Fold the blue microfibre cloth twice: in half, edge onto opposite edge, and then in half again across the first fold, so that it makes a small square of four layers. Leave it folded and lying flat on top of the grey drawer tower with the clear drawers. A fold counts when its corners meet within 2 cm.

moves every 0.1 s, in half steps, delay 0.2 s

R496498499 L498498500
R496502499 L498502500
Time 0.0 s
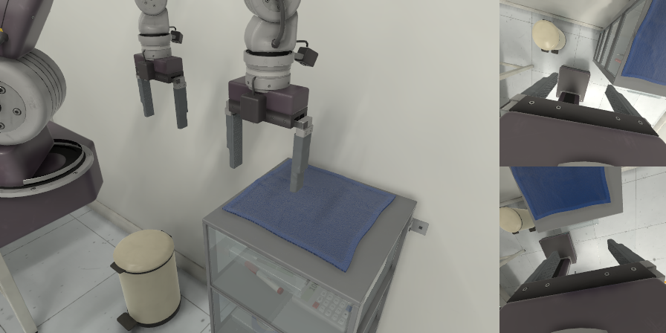C530 R509573370500600500579500439110e458467361 L452579445500600500579500439110e399479427

R498514500e500516500 L496514499e500516500
R498530500e500532500 L496530499e498532500
R498542500e500542500 L498542500e500542500
R498550502e504544501 L498550500e504546501
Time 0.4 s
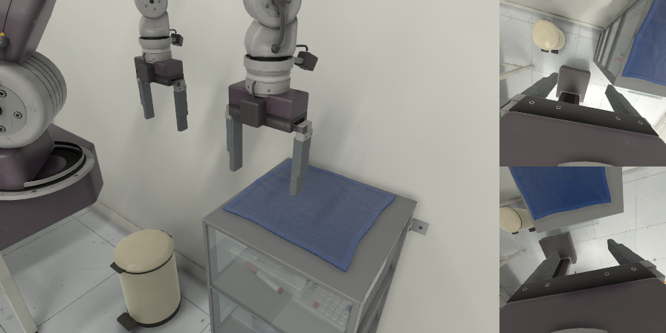C530 R509576370500600500579500439110e459471361 L452583445500600500579500439110e400483427

R496548501e504544501 L498550500e504546501
R496542499e500542500 L498542500e500542500
R498536500e498540500 L496538499e498540500
R498536500e500542500 L496538499e498540500
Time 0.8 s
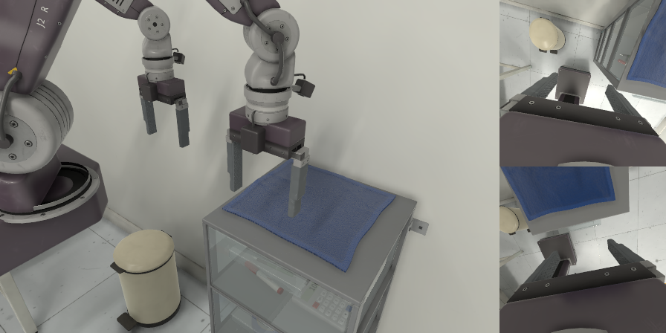C530 R509587371500600500579500439110e459480361 L452593445500600500579500439110e400492428

R498538500e500542500 L496538499e500542500
R498540500e500542500 L498540500e500542500
R498538500e498540500 L498538500e500542500
R496530499e494538499 L498530500e496538499
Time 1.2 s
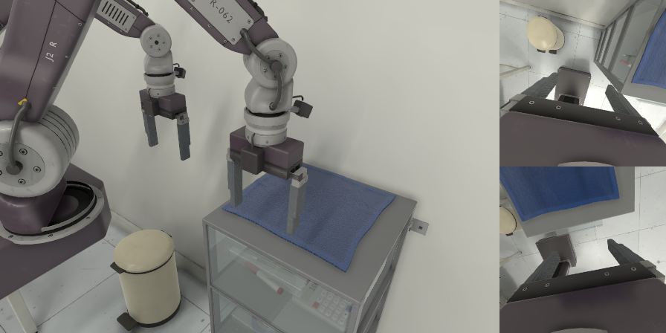C530 R509596371500600500579500439110e459489361 L452602445500600500579500439110e400501428

R496516499e492526499 L498516502e494526499
hold
L496498499
hold
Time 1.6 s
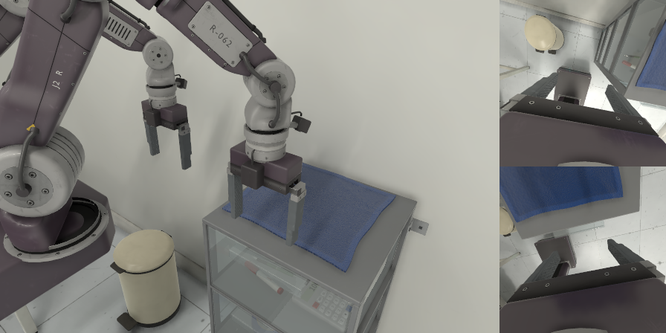C530 R509600370500600500579500439110e458495361 L452606445500600500579500439110e399507427

hold
R500498500500502500488 L500500498500502500488
R510502500500516500500 L512502490500516500500
R522506499502532500471 L523504479502532498482
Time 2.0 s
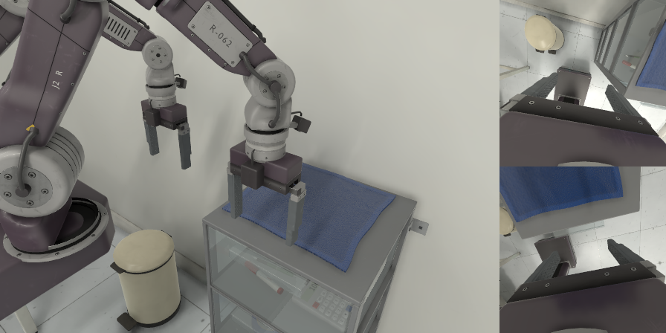C530 R509600370500600500579500439110e458495361 L452606444500600500579500439099e399507427

R538510500504544499500 L537504469504544499500
R549512500504554499482 L546506463504554501482
R555512498504558501500 L553506460504558501500
R555512500504558501482 L555506456502558498482
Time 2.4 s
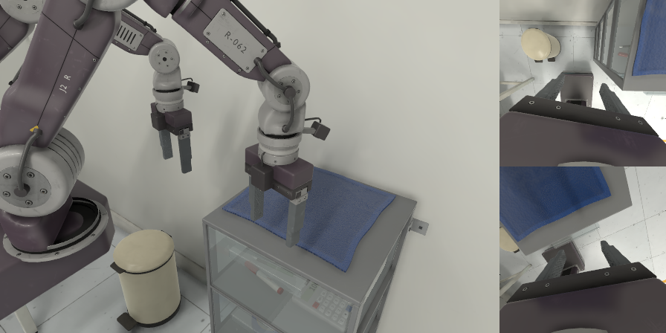C530 R519603370500600502552502414064e465499361 L462608438500600503552502414063e405511424

R555514500502558498500 L555506456502558498500
R555514498502558498488 L554508456502558498488
R555514498504556499500 L553508458502556498500
R553514500504556499500 L553508458502556498500
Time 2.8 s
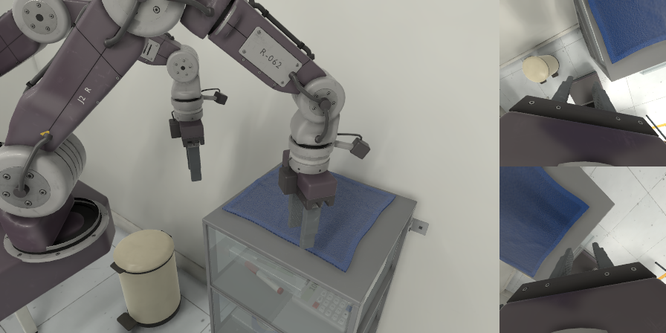C530 R530606371500600504516504401034e475506361 L473609429501600504516504401033e412519419

R551516500502558498500 L549508461504558499500
R545516499502558498500 L544508464505558497500
R538514500504558499500 L539506468503558496500
R533512499504556499500 L533506473502556498500
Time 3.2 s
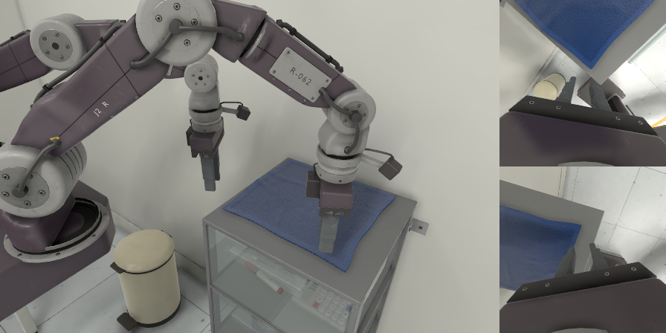C530 R541609371502600506473506404034e482513361 L484611421504600506473507404033e419530415

R524512500502548498500 L523506479502548498500
R514510500502538498500 L514504486502536498500
R506504501502520498500 L505502493502520498500
R498498500500506498500
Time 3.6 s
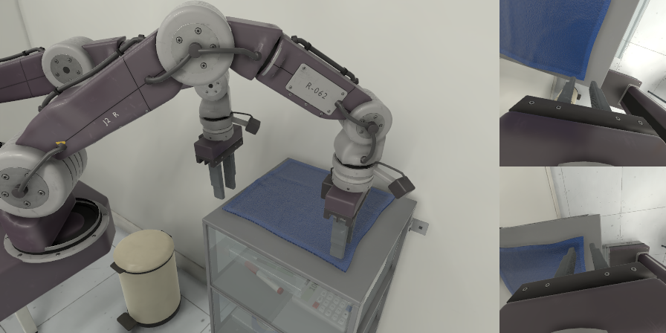C530 R547613371505600507439508421034e486518361 L490613416507600506440509421033e422538412

hold
L496498501498500500500
R498498500
L496498499500500500500
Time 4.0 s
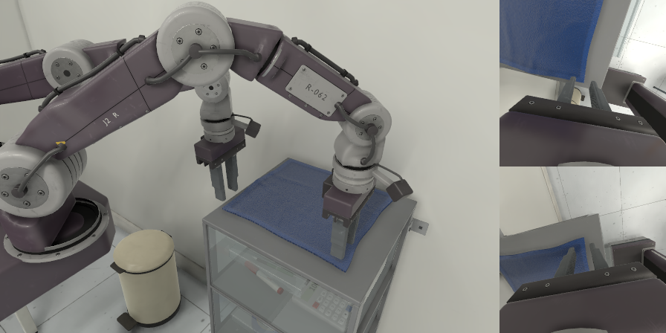C530 R547612371505600507439509421034e486518361 L490613416507600506439509421033e422538412

R498504500 L496504499
R500528500 L498528500
R502552500 L502552502
R502554500 L502556502
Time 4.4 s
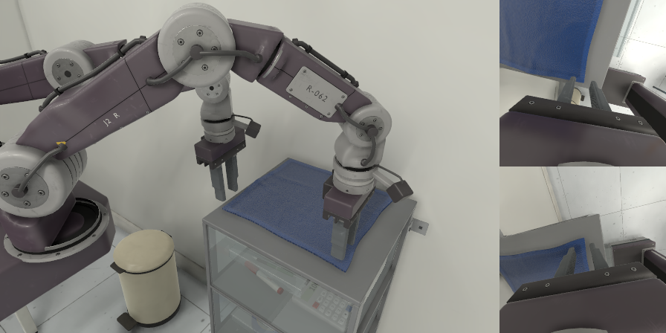C530 R548615371505600507439509421034e487519361 L490615416507600506439509421033e422540412

R498544500 L500544502
R496528499 L496528499
R496514499500500498491 L494516499500500500492
R498504502 L498506502
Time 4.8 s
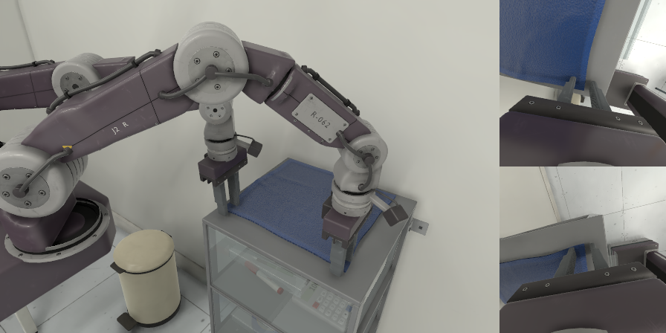C530 R548625371505600507439509421034e490524361 L491625417506600506439509421033e424545412

R501504506500500500483 L499504504500500500484
R505502509 L503504509
R505502509500500500492 L503504509500500500491
R505502509 L503502509
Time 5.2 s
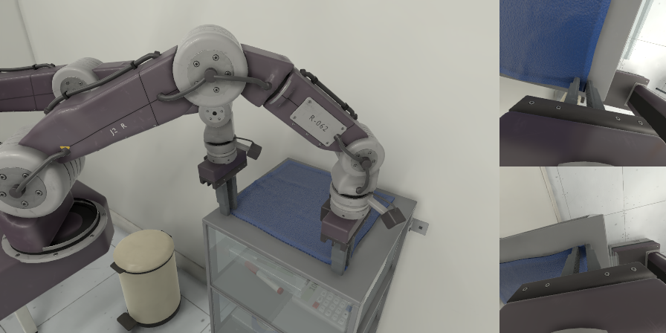C530 R549625371506600507439509421017e490525361 L492626417507600506439509421017e424547413

R503502507 L503504507500500500495
R503502507 L503504509
R503502507 L501504508
R503502507
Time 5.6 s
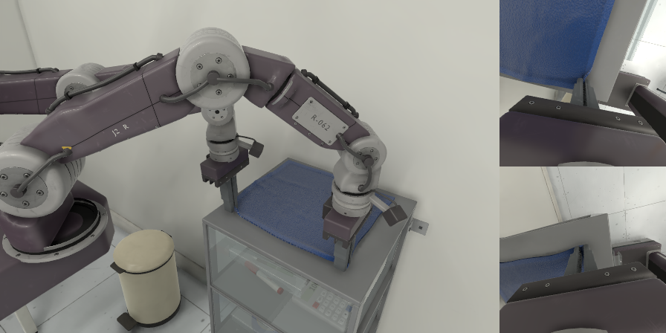C530 R550625373506600507439509421008e491526362 L493625418507600506439509421003e425550414

hold
hold
hold
R500484502 L493486505500500500500
R502462502 L491464505500500498500
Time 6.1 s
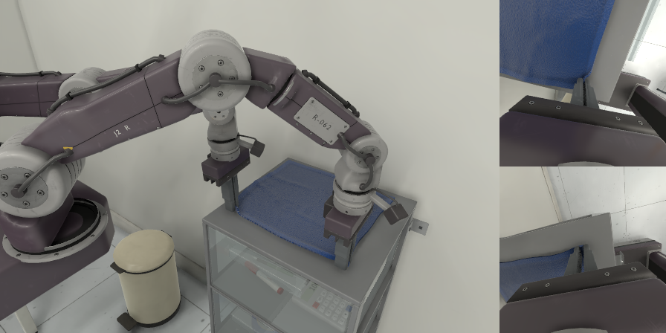C530 R550625374506600507439509421008e491526362 L493625419507600506439509421003e425552414

R500434500 L494434501501500494500
R495412495 L498412498499500492500
R491400491 L495402491499500492500
R490402488 L492402489501500494500
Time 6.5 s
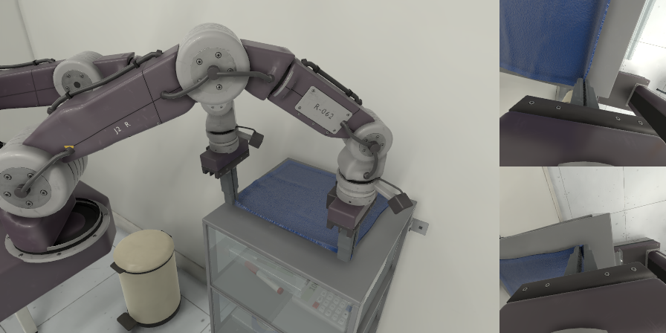C530 R551616374506600507439509421009e487521362 L493616419510599506439511421003e422538414

R488404484 L486406484501500494500
R485406479 L485408481499500494500
R481408477500500502500 L479408477499500494500
R479410477 L478410474501500494500
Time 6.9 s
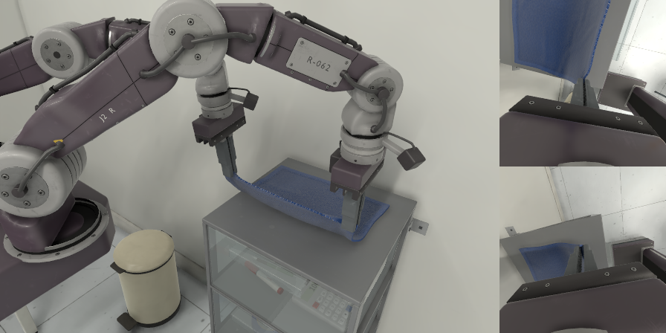C530 R549595371506600507439510421008e482513360 L492595417515599506440514421003e417525412

R479424477 L479424478501500494500
R481442481 L483444481
R489468490 L489470490500500498500
L494490497
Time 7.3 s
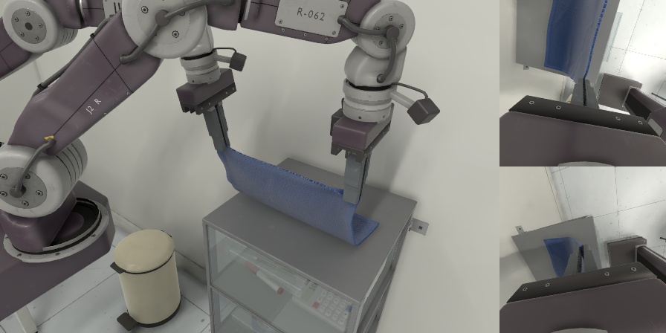C530 R545578366506600507439509421008e477508358 L488578412520598506440517421003e411517410

R498500500
hold
hold
hold
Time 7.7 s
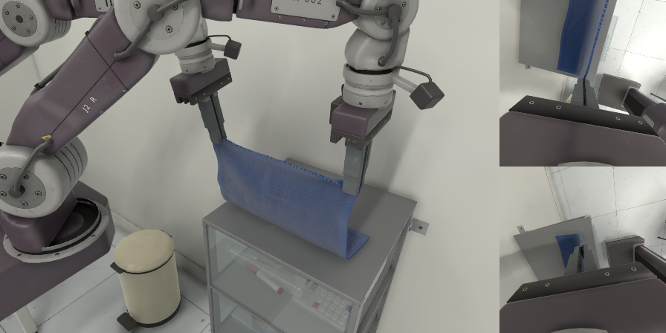C530 R545575365505600507439509421009e477508357 L488576411520598506440517421003e410516410

R494496499 L494498501
R494496499 L494496501
hold
hold
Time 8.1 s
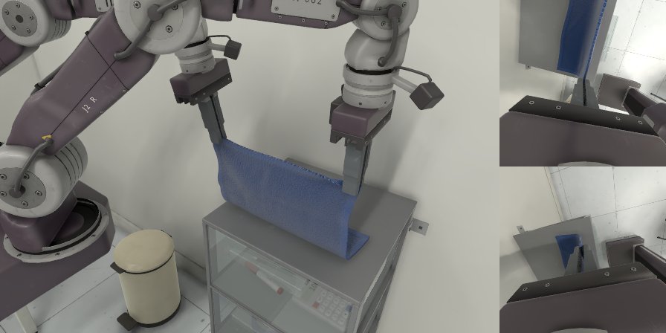C530 R545575365505600507439509421009e477507357 L487576411520598506440517421003e410515410

L496498499
R496498499
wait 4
R501518506500500498500 L499520506501500496500
R506542515499502496500 L506544515501500494500
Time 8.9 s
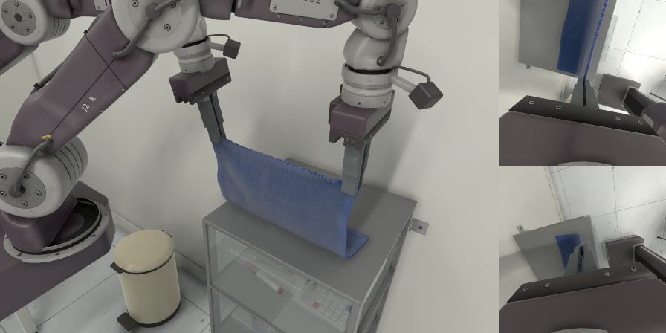C530 R544575365505600507439509421009e477507357 L487575411520598506440517421003e410515410

R516568529499502496500 L515566531501500492500
R524584540499500494500 L524584540502502490500
R531590545499500494500 L531590547500502490500
R535586548499502492500 L535588550500502490500
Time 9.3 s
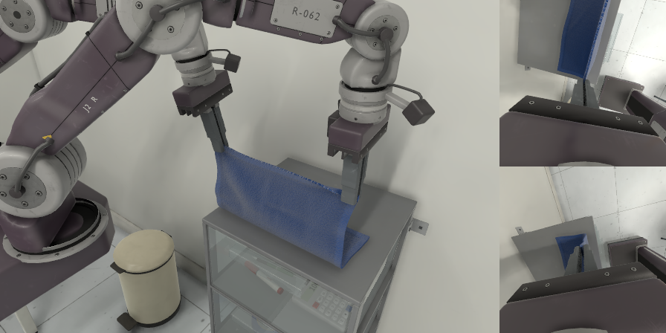C530 R547586369508600506439510422008e480510360 L490586415524597506441519422003e410516412

R537584550499502492500 L537584550502500488500
R537582550499502492500 L537582550502500488500
R535572546499500492500 L533572548502502488500
R530560539499500492500 L528560541502502488500
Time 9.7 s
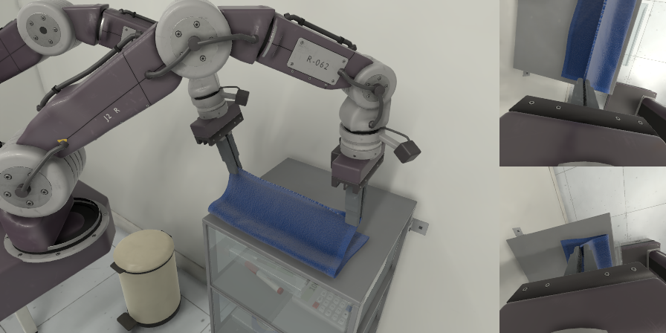C530 R556608381512599505438512422008e487521366 L499608427531595506442524422003e416525418

R524546530 L522546530502500490500
R515532521501500494500 L515534521
R506516511 L508518511
hold
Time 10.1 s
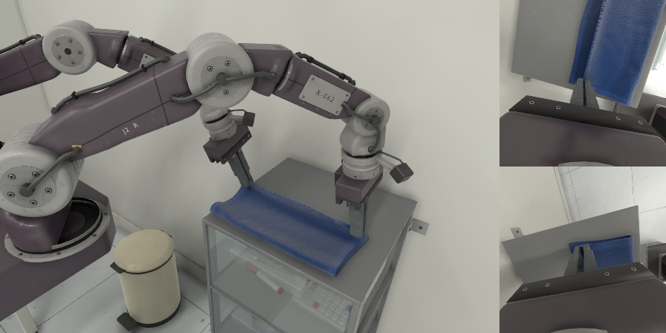C530 R561618388515599504438513422008e492531371 L504618434536593506443527423003e420533422

hold
hold
hold
R498498500
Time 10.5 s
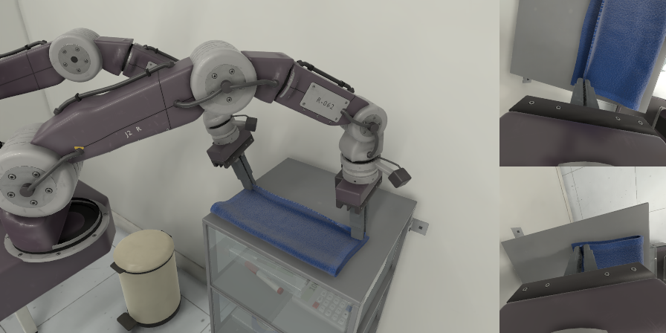C530 R562620389517598505439515422008e492531371 L504620435537593506443528423003e420534422

R500498500 L498498500
L498496500
hold
hold
hold
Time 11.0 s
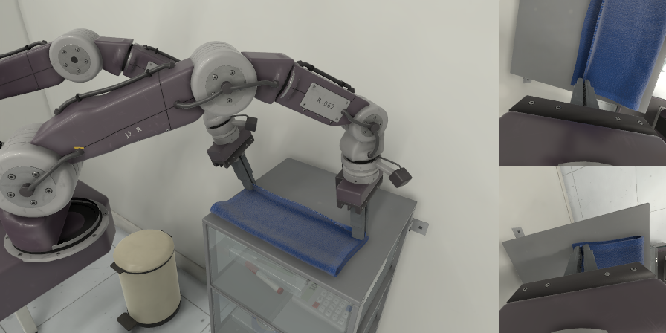C530 R562620389517598505439515422008e492531371 L505620435537593506443528423003e420535422

R503498507 L505498509
R508498511500500500520 L512498516500500498525
R506496511 L510498516
R503494509 L504496511500500500500
R501490506 L501490506
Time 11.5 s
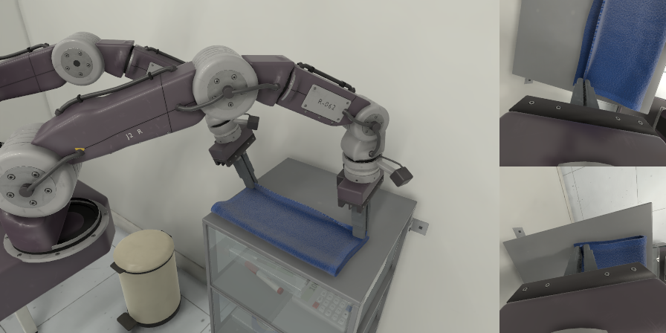C530 R564620391517598505439514422014e493534372 L507620437537593506443528423011e421538423

R503484507 L499484504
R501470506 L499468504
R499458504500498500500 L493456505
R494464497500484500500 L477456506499494504500
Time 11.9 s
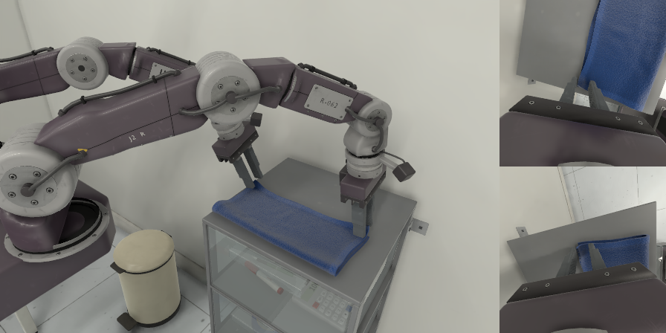C530 R565617392517598505439514422028e493535373 L507617438537593506443528423028e421538424

R491478491500468498504 L458464508497488508500
R488488486500456498500 L438466510494484509500
R486488484502448498507 L419466514494482511500
R485490481502444498500 L402468517494482513500
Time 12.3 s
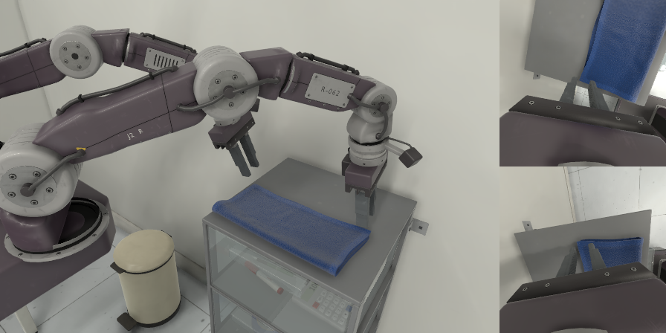C530 R564612391517598508452515413028e492531370 L502609440533594507446525419028e417528424

R485492481503444496500 L390472519494480515500
R485494481502446498500 L381476522494480515500
R484496483500446498504 L375480521496482514500
R486498484500450498500 L371484520496482514500
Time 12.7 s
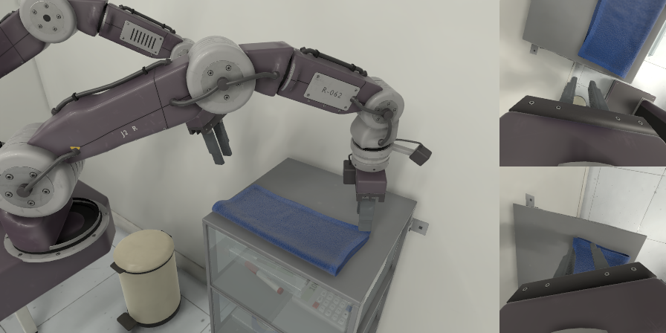C530 R562610387513598516491517402035e491529366 L481603444524597506457517411028e405511425

R488498484502454498500 L369488520494484513500
R488498486502456498500 L371492522494486513500
R490500488500458498500 L371494522496486514500
R490500488500460498500 L371496522496486512500
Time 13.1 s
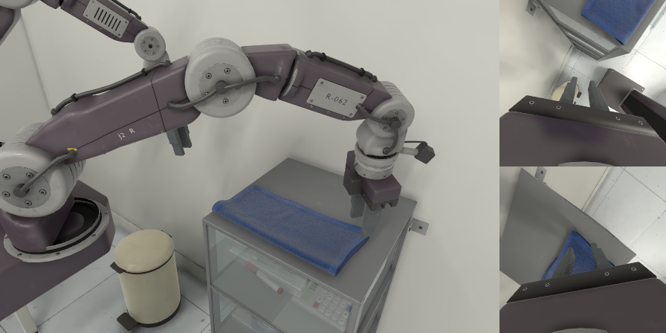C530 R560610384508598521527518405039e493530362 L455600448516599505467510406028e390499426

R491500491500462498500 L371498520496486512500
R491502491500464498500 L369500520496486512500
R493502493502466498500 L371502522496488510500
R493502493502468498500 L371504522496490510500
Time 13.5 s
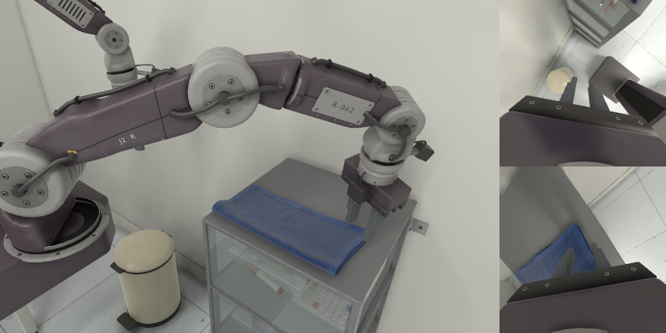C530 R558610382503597523554518417039e494533361 L428599452508600503476505403028e375492425

R493502493500470500500 L373506521496490510500
R495500495500474500500 L388504519498490510500
R496500497500478498500 L408504516499492508500
R498500500500488498500 L444502509499496506500
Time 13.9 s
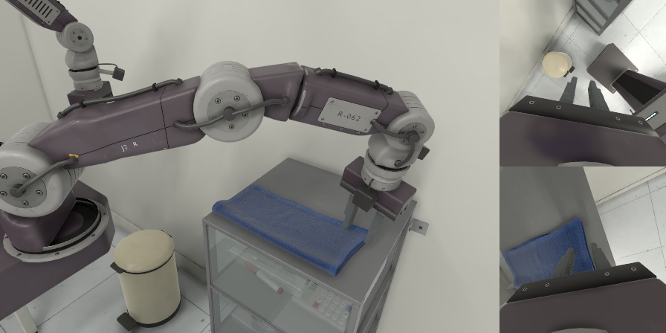C530 R557611380497597524571518433039e496539360 L401600456504600500484501401028e364489423

hold
R498498500500500500500 L494500501
hold
hold
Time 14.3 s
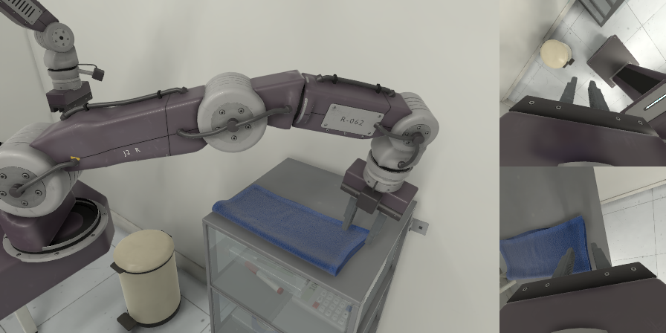C530 R557611380496597524577518438039e497540360 L392600458501600500487500401028e362489422

hold
hold
L498500502
hold
hold
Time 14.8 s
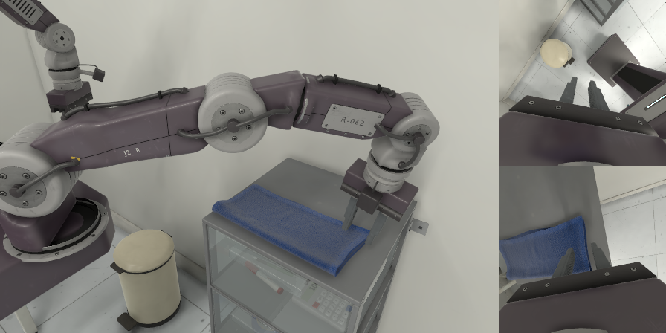C530 R557612380496597524577518438039e497540360 L392601458500600500487500401028e362489422

hold
R493528509
R489556517
R492558513
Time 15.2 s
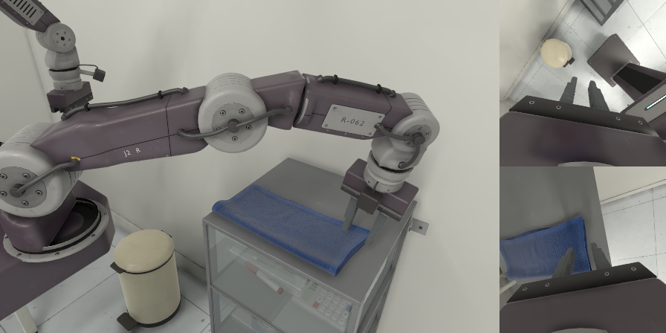C530 R557616381496597524577518438039e497540360 L392601458500600500487500401028e362489422

R497542504
R498526500
R496514499500500500490
R494506501
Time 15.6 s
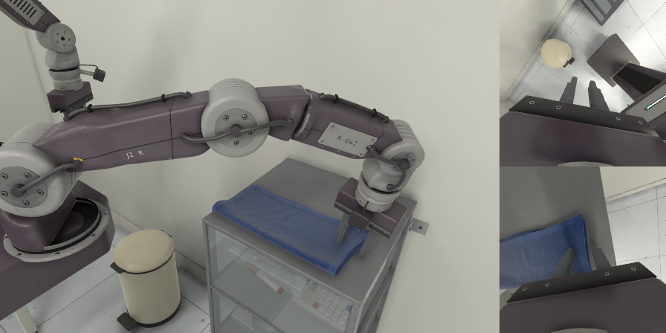C530 R556624382496597524577518438039e497543361 L392601458500600500487500401028e362489422

R491506505500500500480
R489504506
R491500509500500500490
R488500510
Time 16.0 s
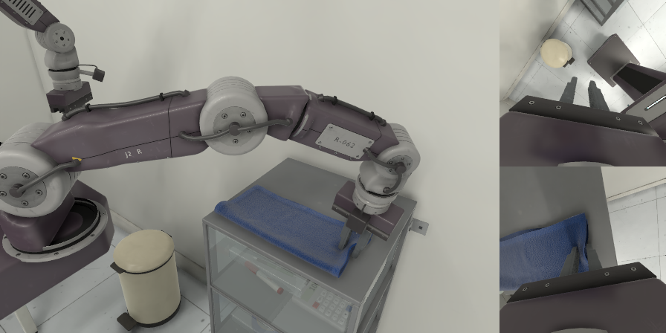C530 R555625382497597523577517438020e497541361 L392601458500600500487500401028e362489422

R489500508500500502495
R489498506502500502495
R491500505
R493500503
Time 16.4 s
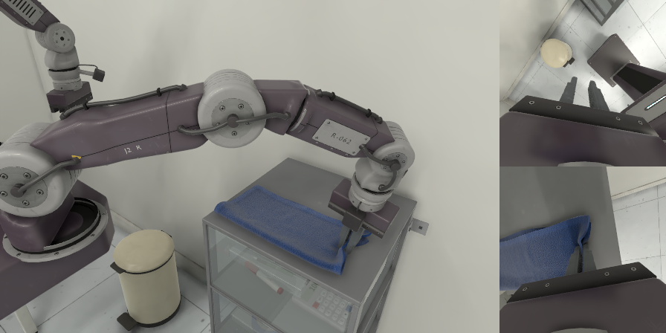C530 R554624384496597523577518438006e496539362 L392601458500600500487500401028e362489422

hold
hold
hold
R491484507495500495500
R481468515492500489500
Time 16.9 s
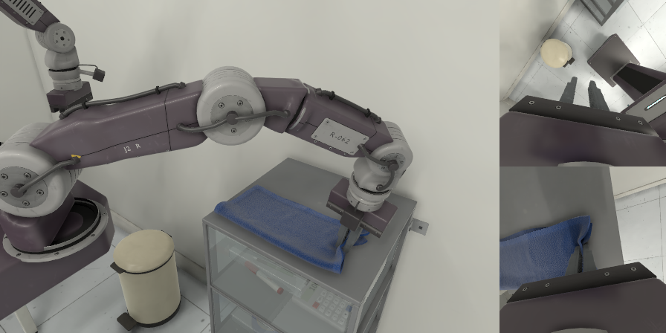C530 R553624385496597524577519438006e496538362 L392601458500600500487500401028e362489422

R470450524486500484500
R466444525486498484500
R475462516492498489500
R489486504
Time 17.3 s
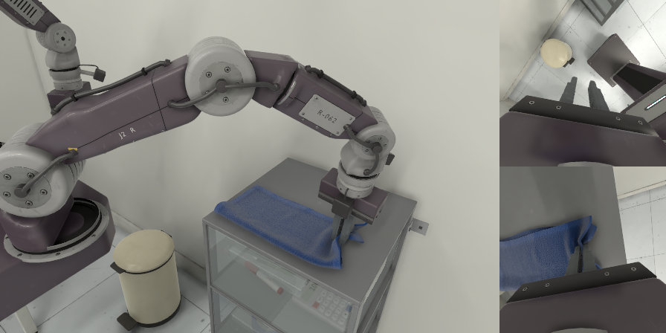C530 R549617388505598517578507437006e487522367 L392601458500600500487500401028e362489422

hold
hold
hold
R496496499498500500500
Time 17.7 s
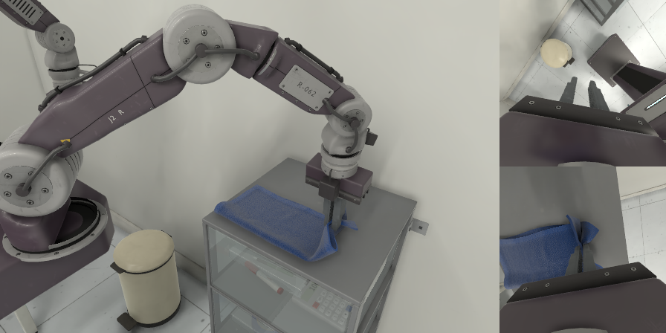C530 R547614389508599515578503438006e486519367 L392601458500600500487500401028e362489422

hold
R498498502
hold
R488484510495500493500
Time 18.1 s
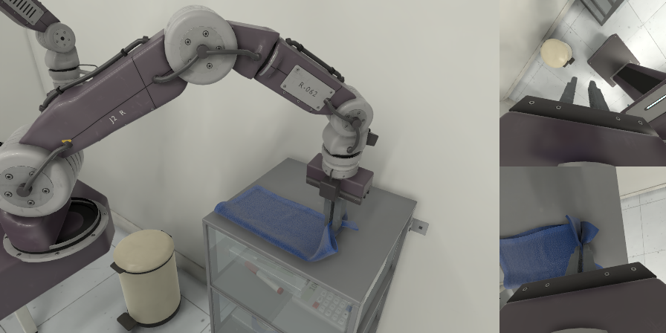C530 R547614389507599514578503438006e486520368 L392601458500600500487500401028e362489422

R468456525486500484500
R447438540479500477500
R436438549478500472500
R435452551478500472500
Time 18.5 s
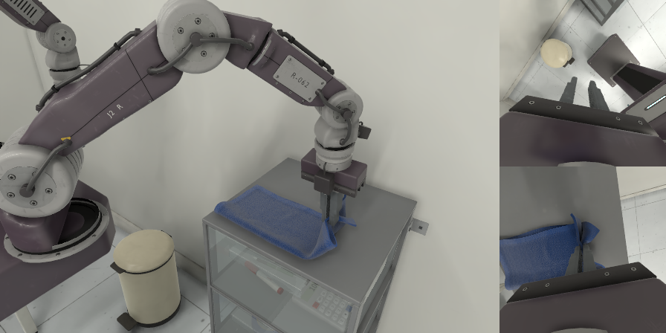C530 R543609393515599508578493438006e476510372 L392601458500600500487500401028e362489422

R437466551478500474500
R437482551478502474500
R435496551478502474500
R437510551478500474500
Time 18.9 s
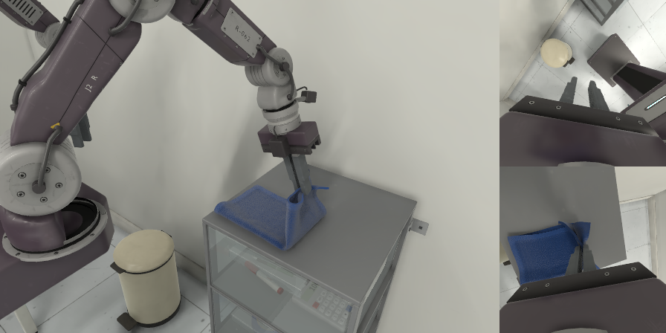C530 R529600404535593492574467441006e460501380 L392601458500600500487500401028e362489422

R440522549478500472500
R440536547480500473500
R442548546480500473500
R449554541483500477500
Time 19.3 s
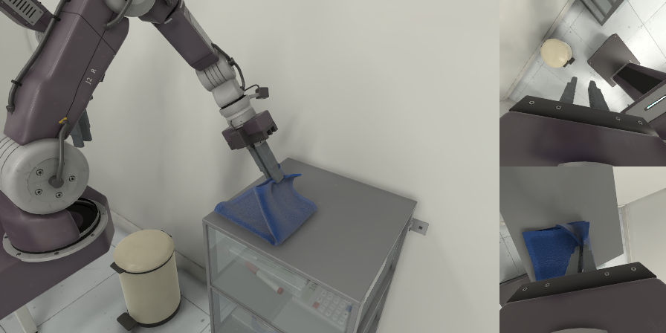C530 R516603415553582478565444449006e453505394 L392601458500600500487500401028e362489422

R458552534488502484500
R468546525
R475538516498500498500
R484526510
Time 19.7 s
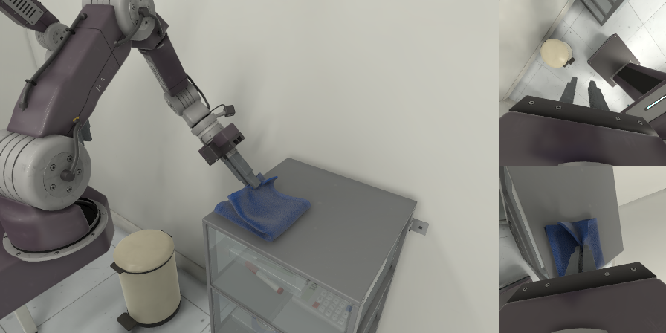C530 R506614423564570469555429455006e448517409 L392601458500600500487500401028e362489422

hold
hold
hold
R498498498
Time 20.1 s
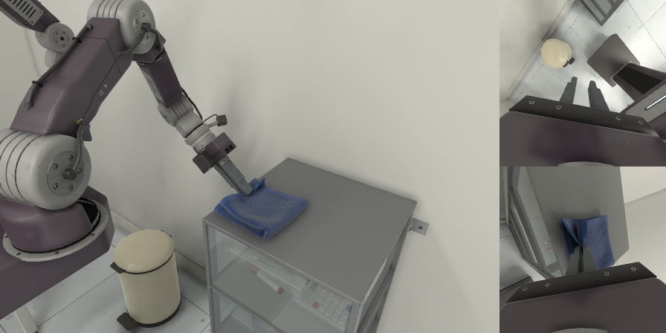C530 R503619426564570469555429456006e447520412 L392601458500600500487500401028e362489422

hold
hold
R500500498
hold
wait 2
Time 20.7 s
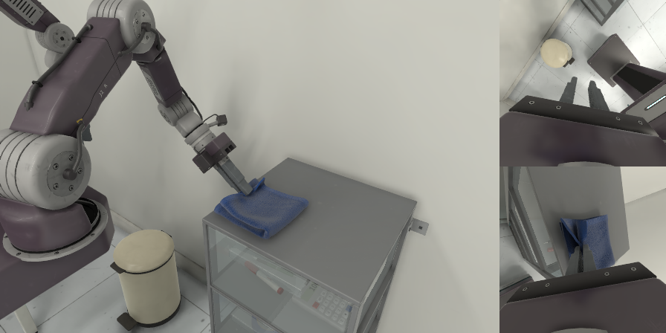C530 R503619425564570469555429456006e447520412 L392601458500600500487500401028e362489422

R496498501
R491498503500500500521
R491498503
R493498503
R493498503
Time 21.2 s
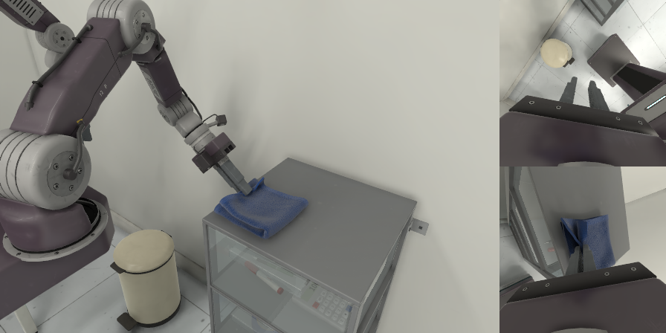C530 R502619426564570469555429456023e446520412 L392601458500600500487500401028e362489422

R489494504
R480486513
R471476520
R474464508506500511500
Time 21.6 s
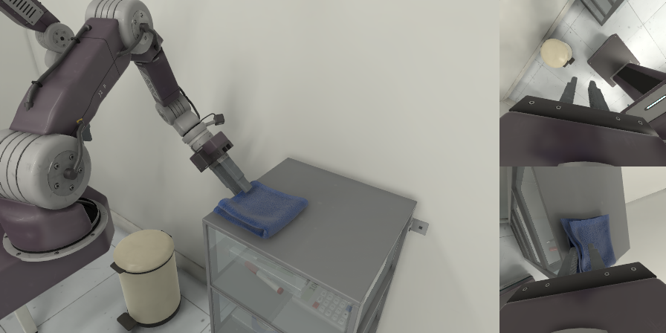C530 R500619427564570469555429456027e444520412 L392601458500600500487500401028e362489422

R484456487513502522500
R487460466514504528500
R485472453513504530500
R484486449515504531500
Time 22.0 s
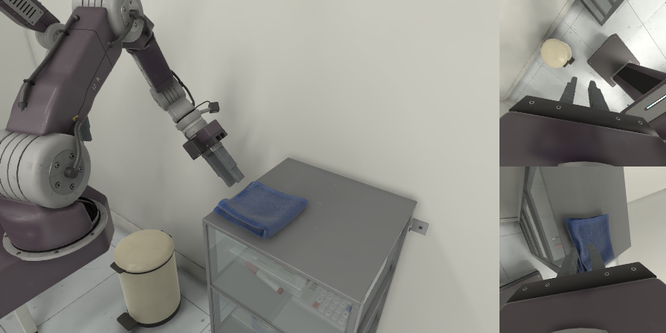C530 R495611428556578473562438452027e444509404 L391601458500600500487500401028e362489422

R484500449515504531500
R485516455513504530500
R487528464513504530500
R492540474515504531500
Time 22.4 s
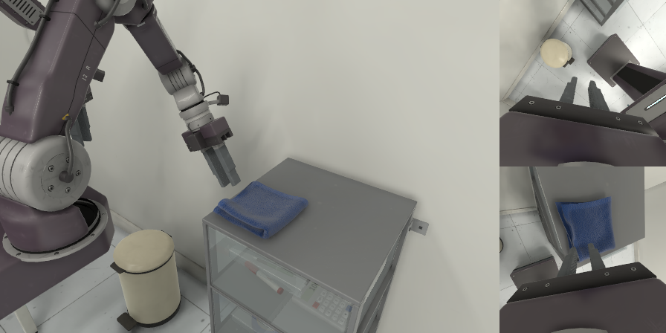C530 R492609417536591481572459444027e448501391 L392601458500600500487500401028e362489422

R497546483516504529500
R499542492512504524500
R498534498509502518500
R498520500506500511500
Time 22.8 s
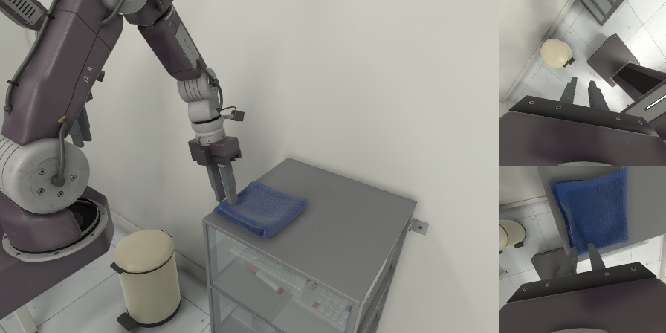C530 R491618413515598490577482439027e456503388 L392601458500600500487500401028e362489422

hold
R498498498
hold
R498494500
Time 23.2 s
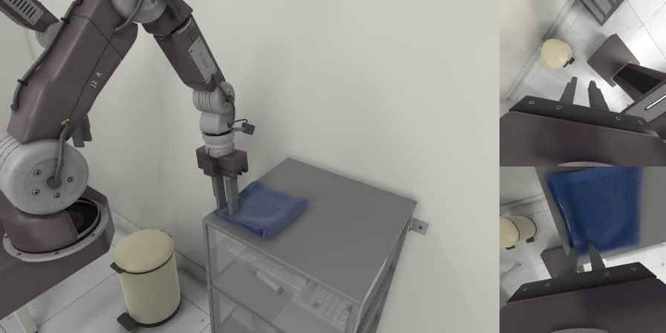C530 R491622413508599494578490438027e459504388 L392601458500600500487500401028e362489422

R495472503
R492446511500500500510
R486428524
R478418537500500500518
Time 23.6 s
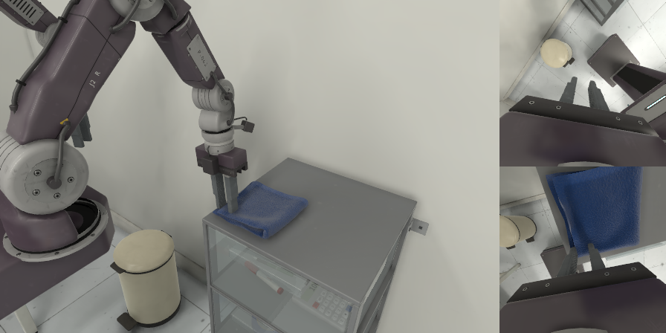C530 R490616414508599494578490438027e456501386 L392601458500600500487500401028e362489422

R472420546
R470426552498500500506
R472438552
R475452545
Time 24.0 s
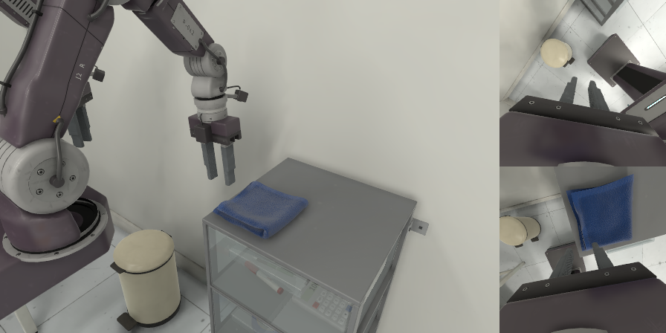C530 R486601422509599494578489438051e448497384 L392601458500600500487500401028e362489422

R484474526
hold
R500498500
hold
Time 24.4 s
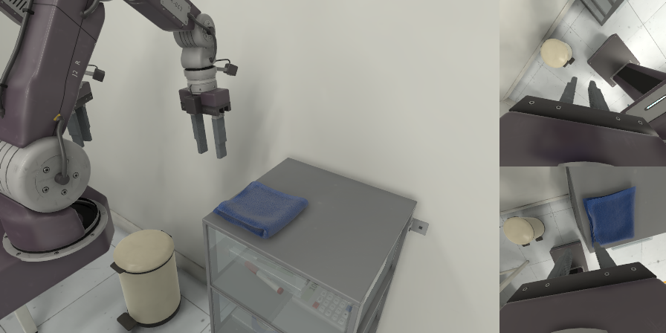C530 R481593429509599493578489438051e446497385 L392601458500600500487500401028e362489422

hold
hold
hold
hold
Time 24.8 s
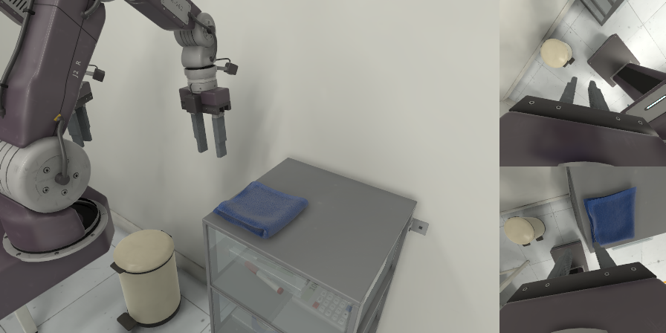C530 R481593429509599493578489438051e446497385 L392601458500600500487500401028e362489422

hold
hold
hold
hold
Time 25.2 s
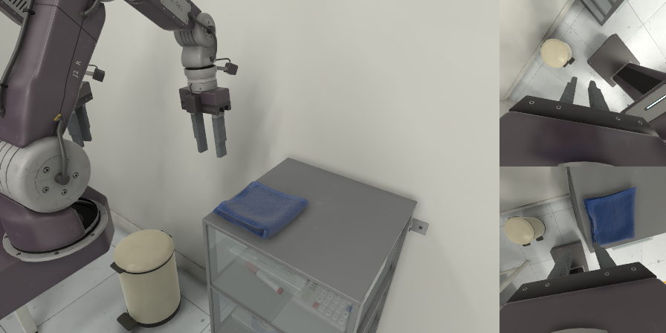C530 R481593429509599493578489438051e446497385 L392601458500600500487500401028e362489422

hold
hold
hold
hold
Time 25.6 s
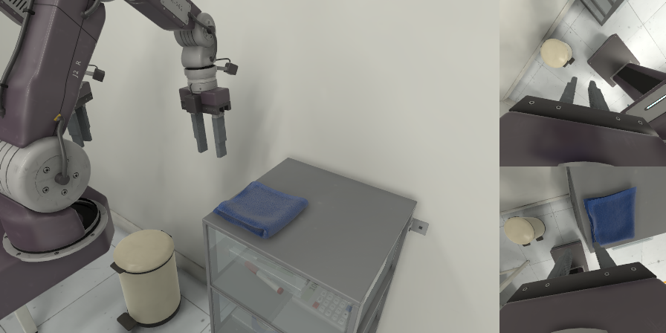C530 R481593429509599493578489438051e446497385 L392601458500600500487500401028e362489422

done
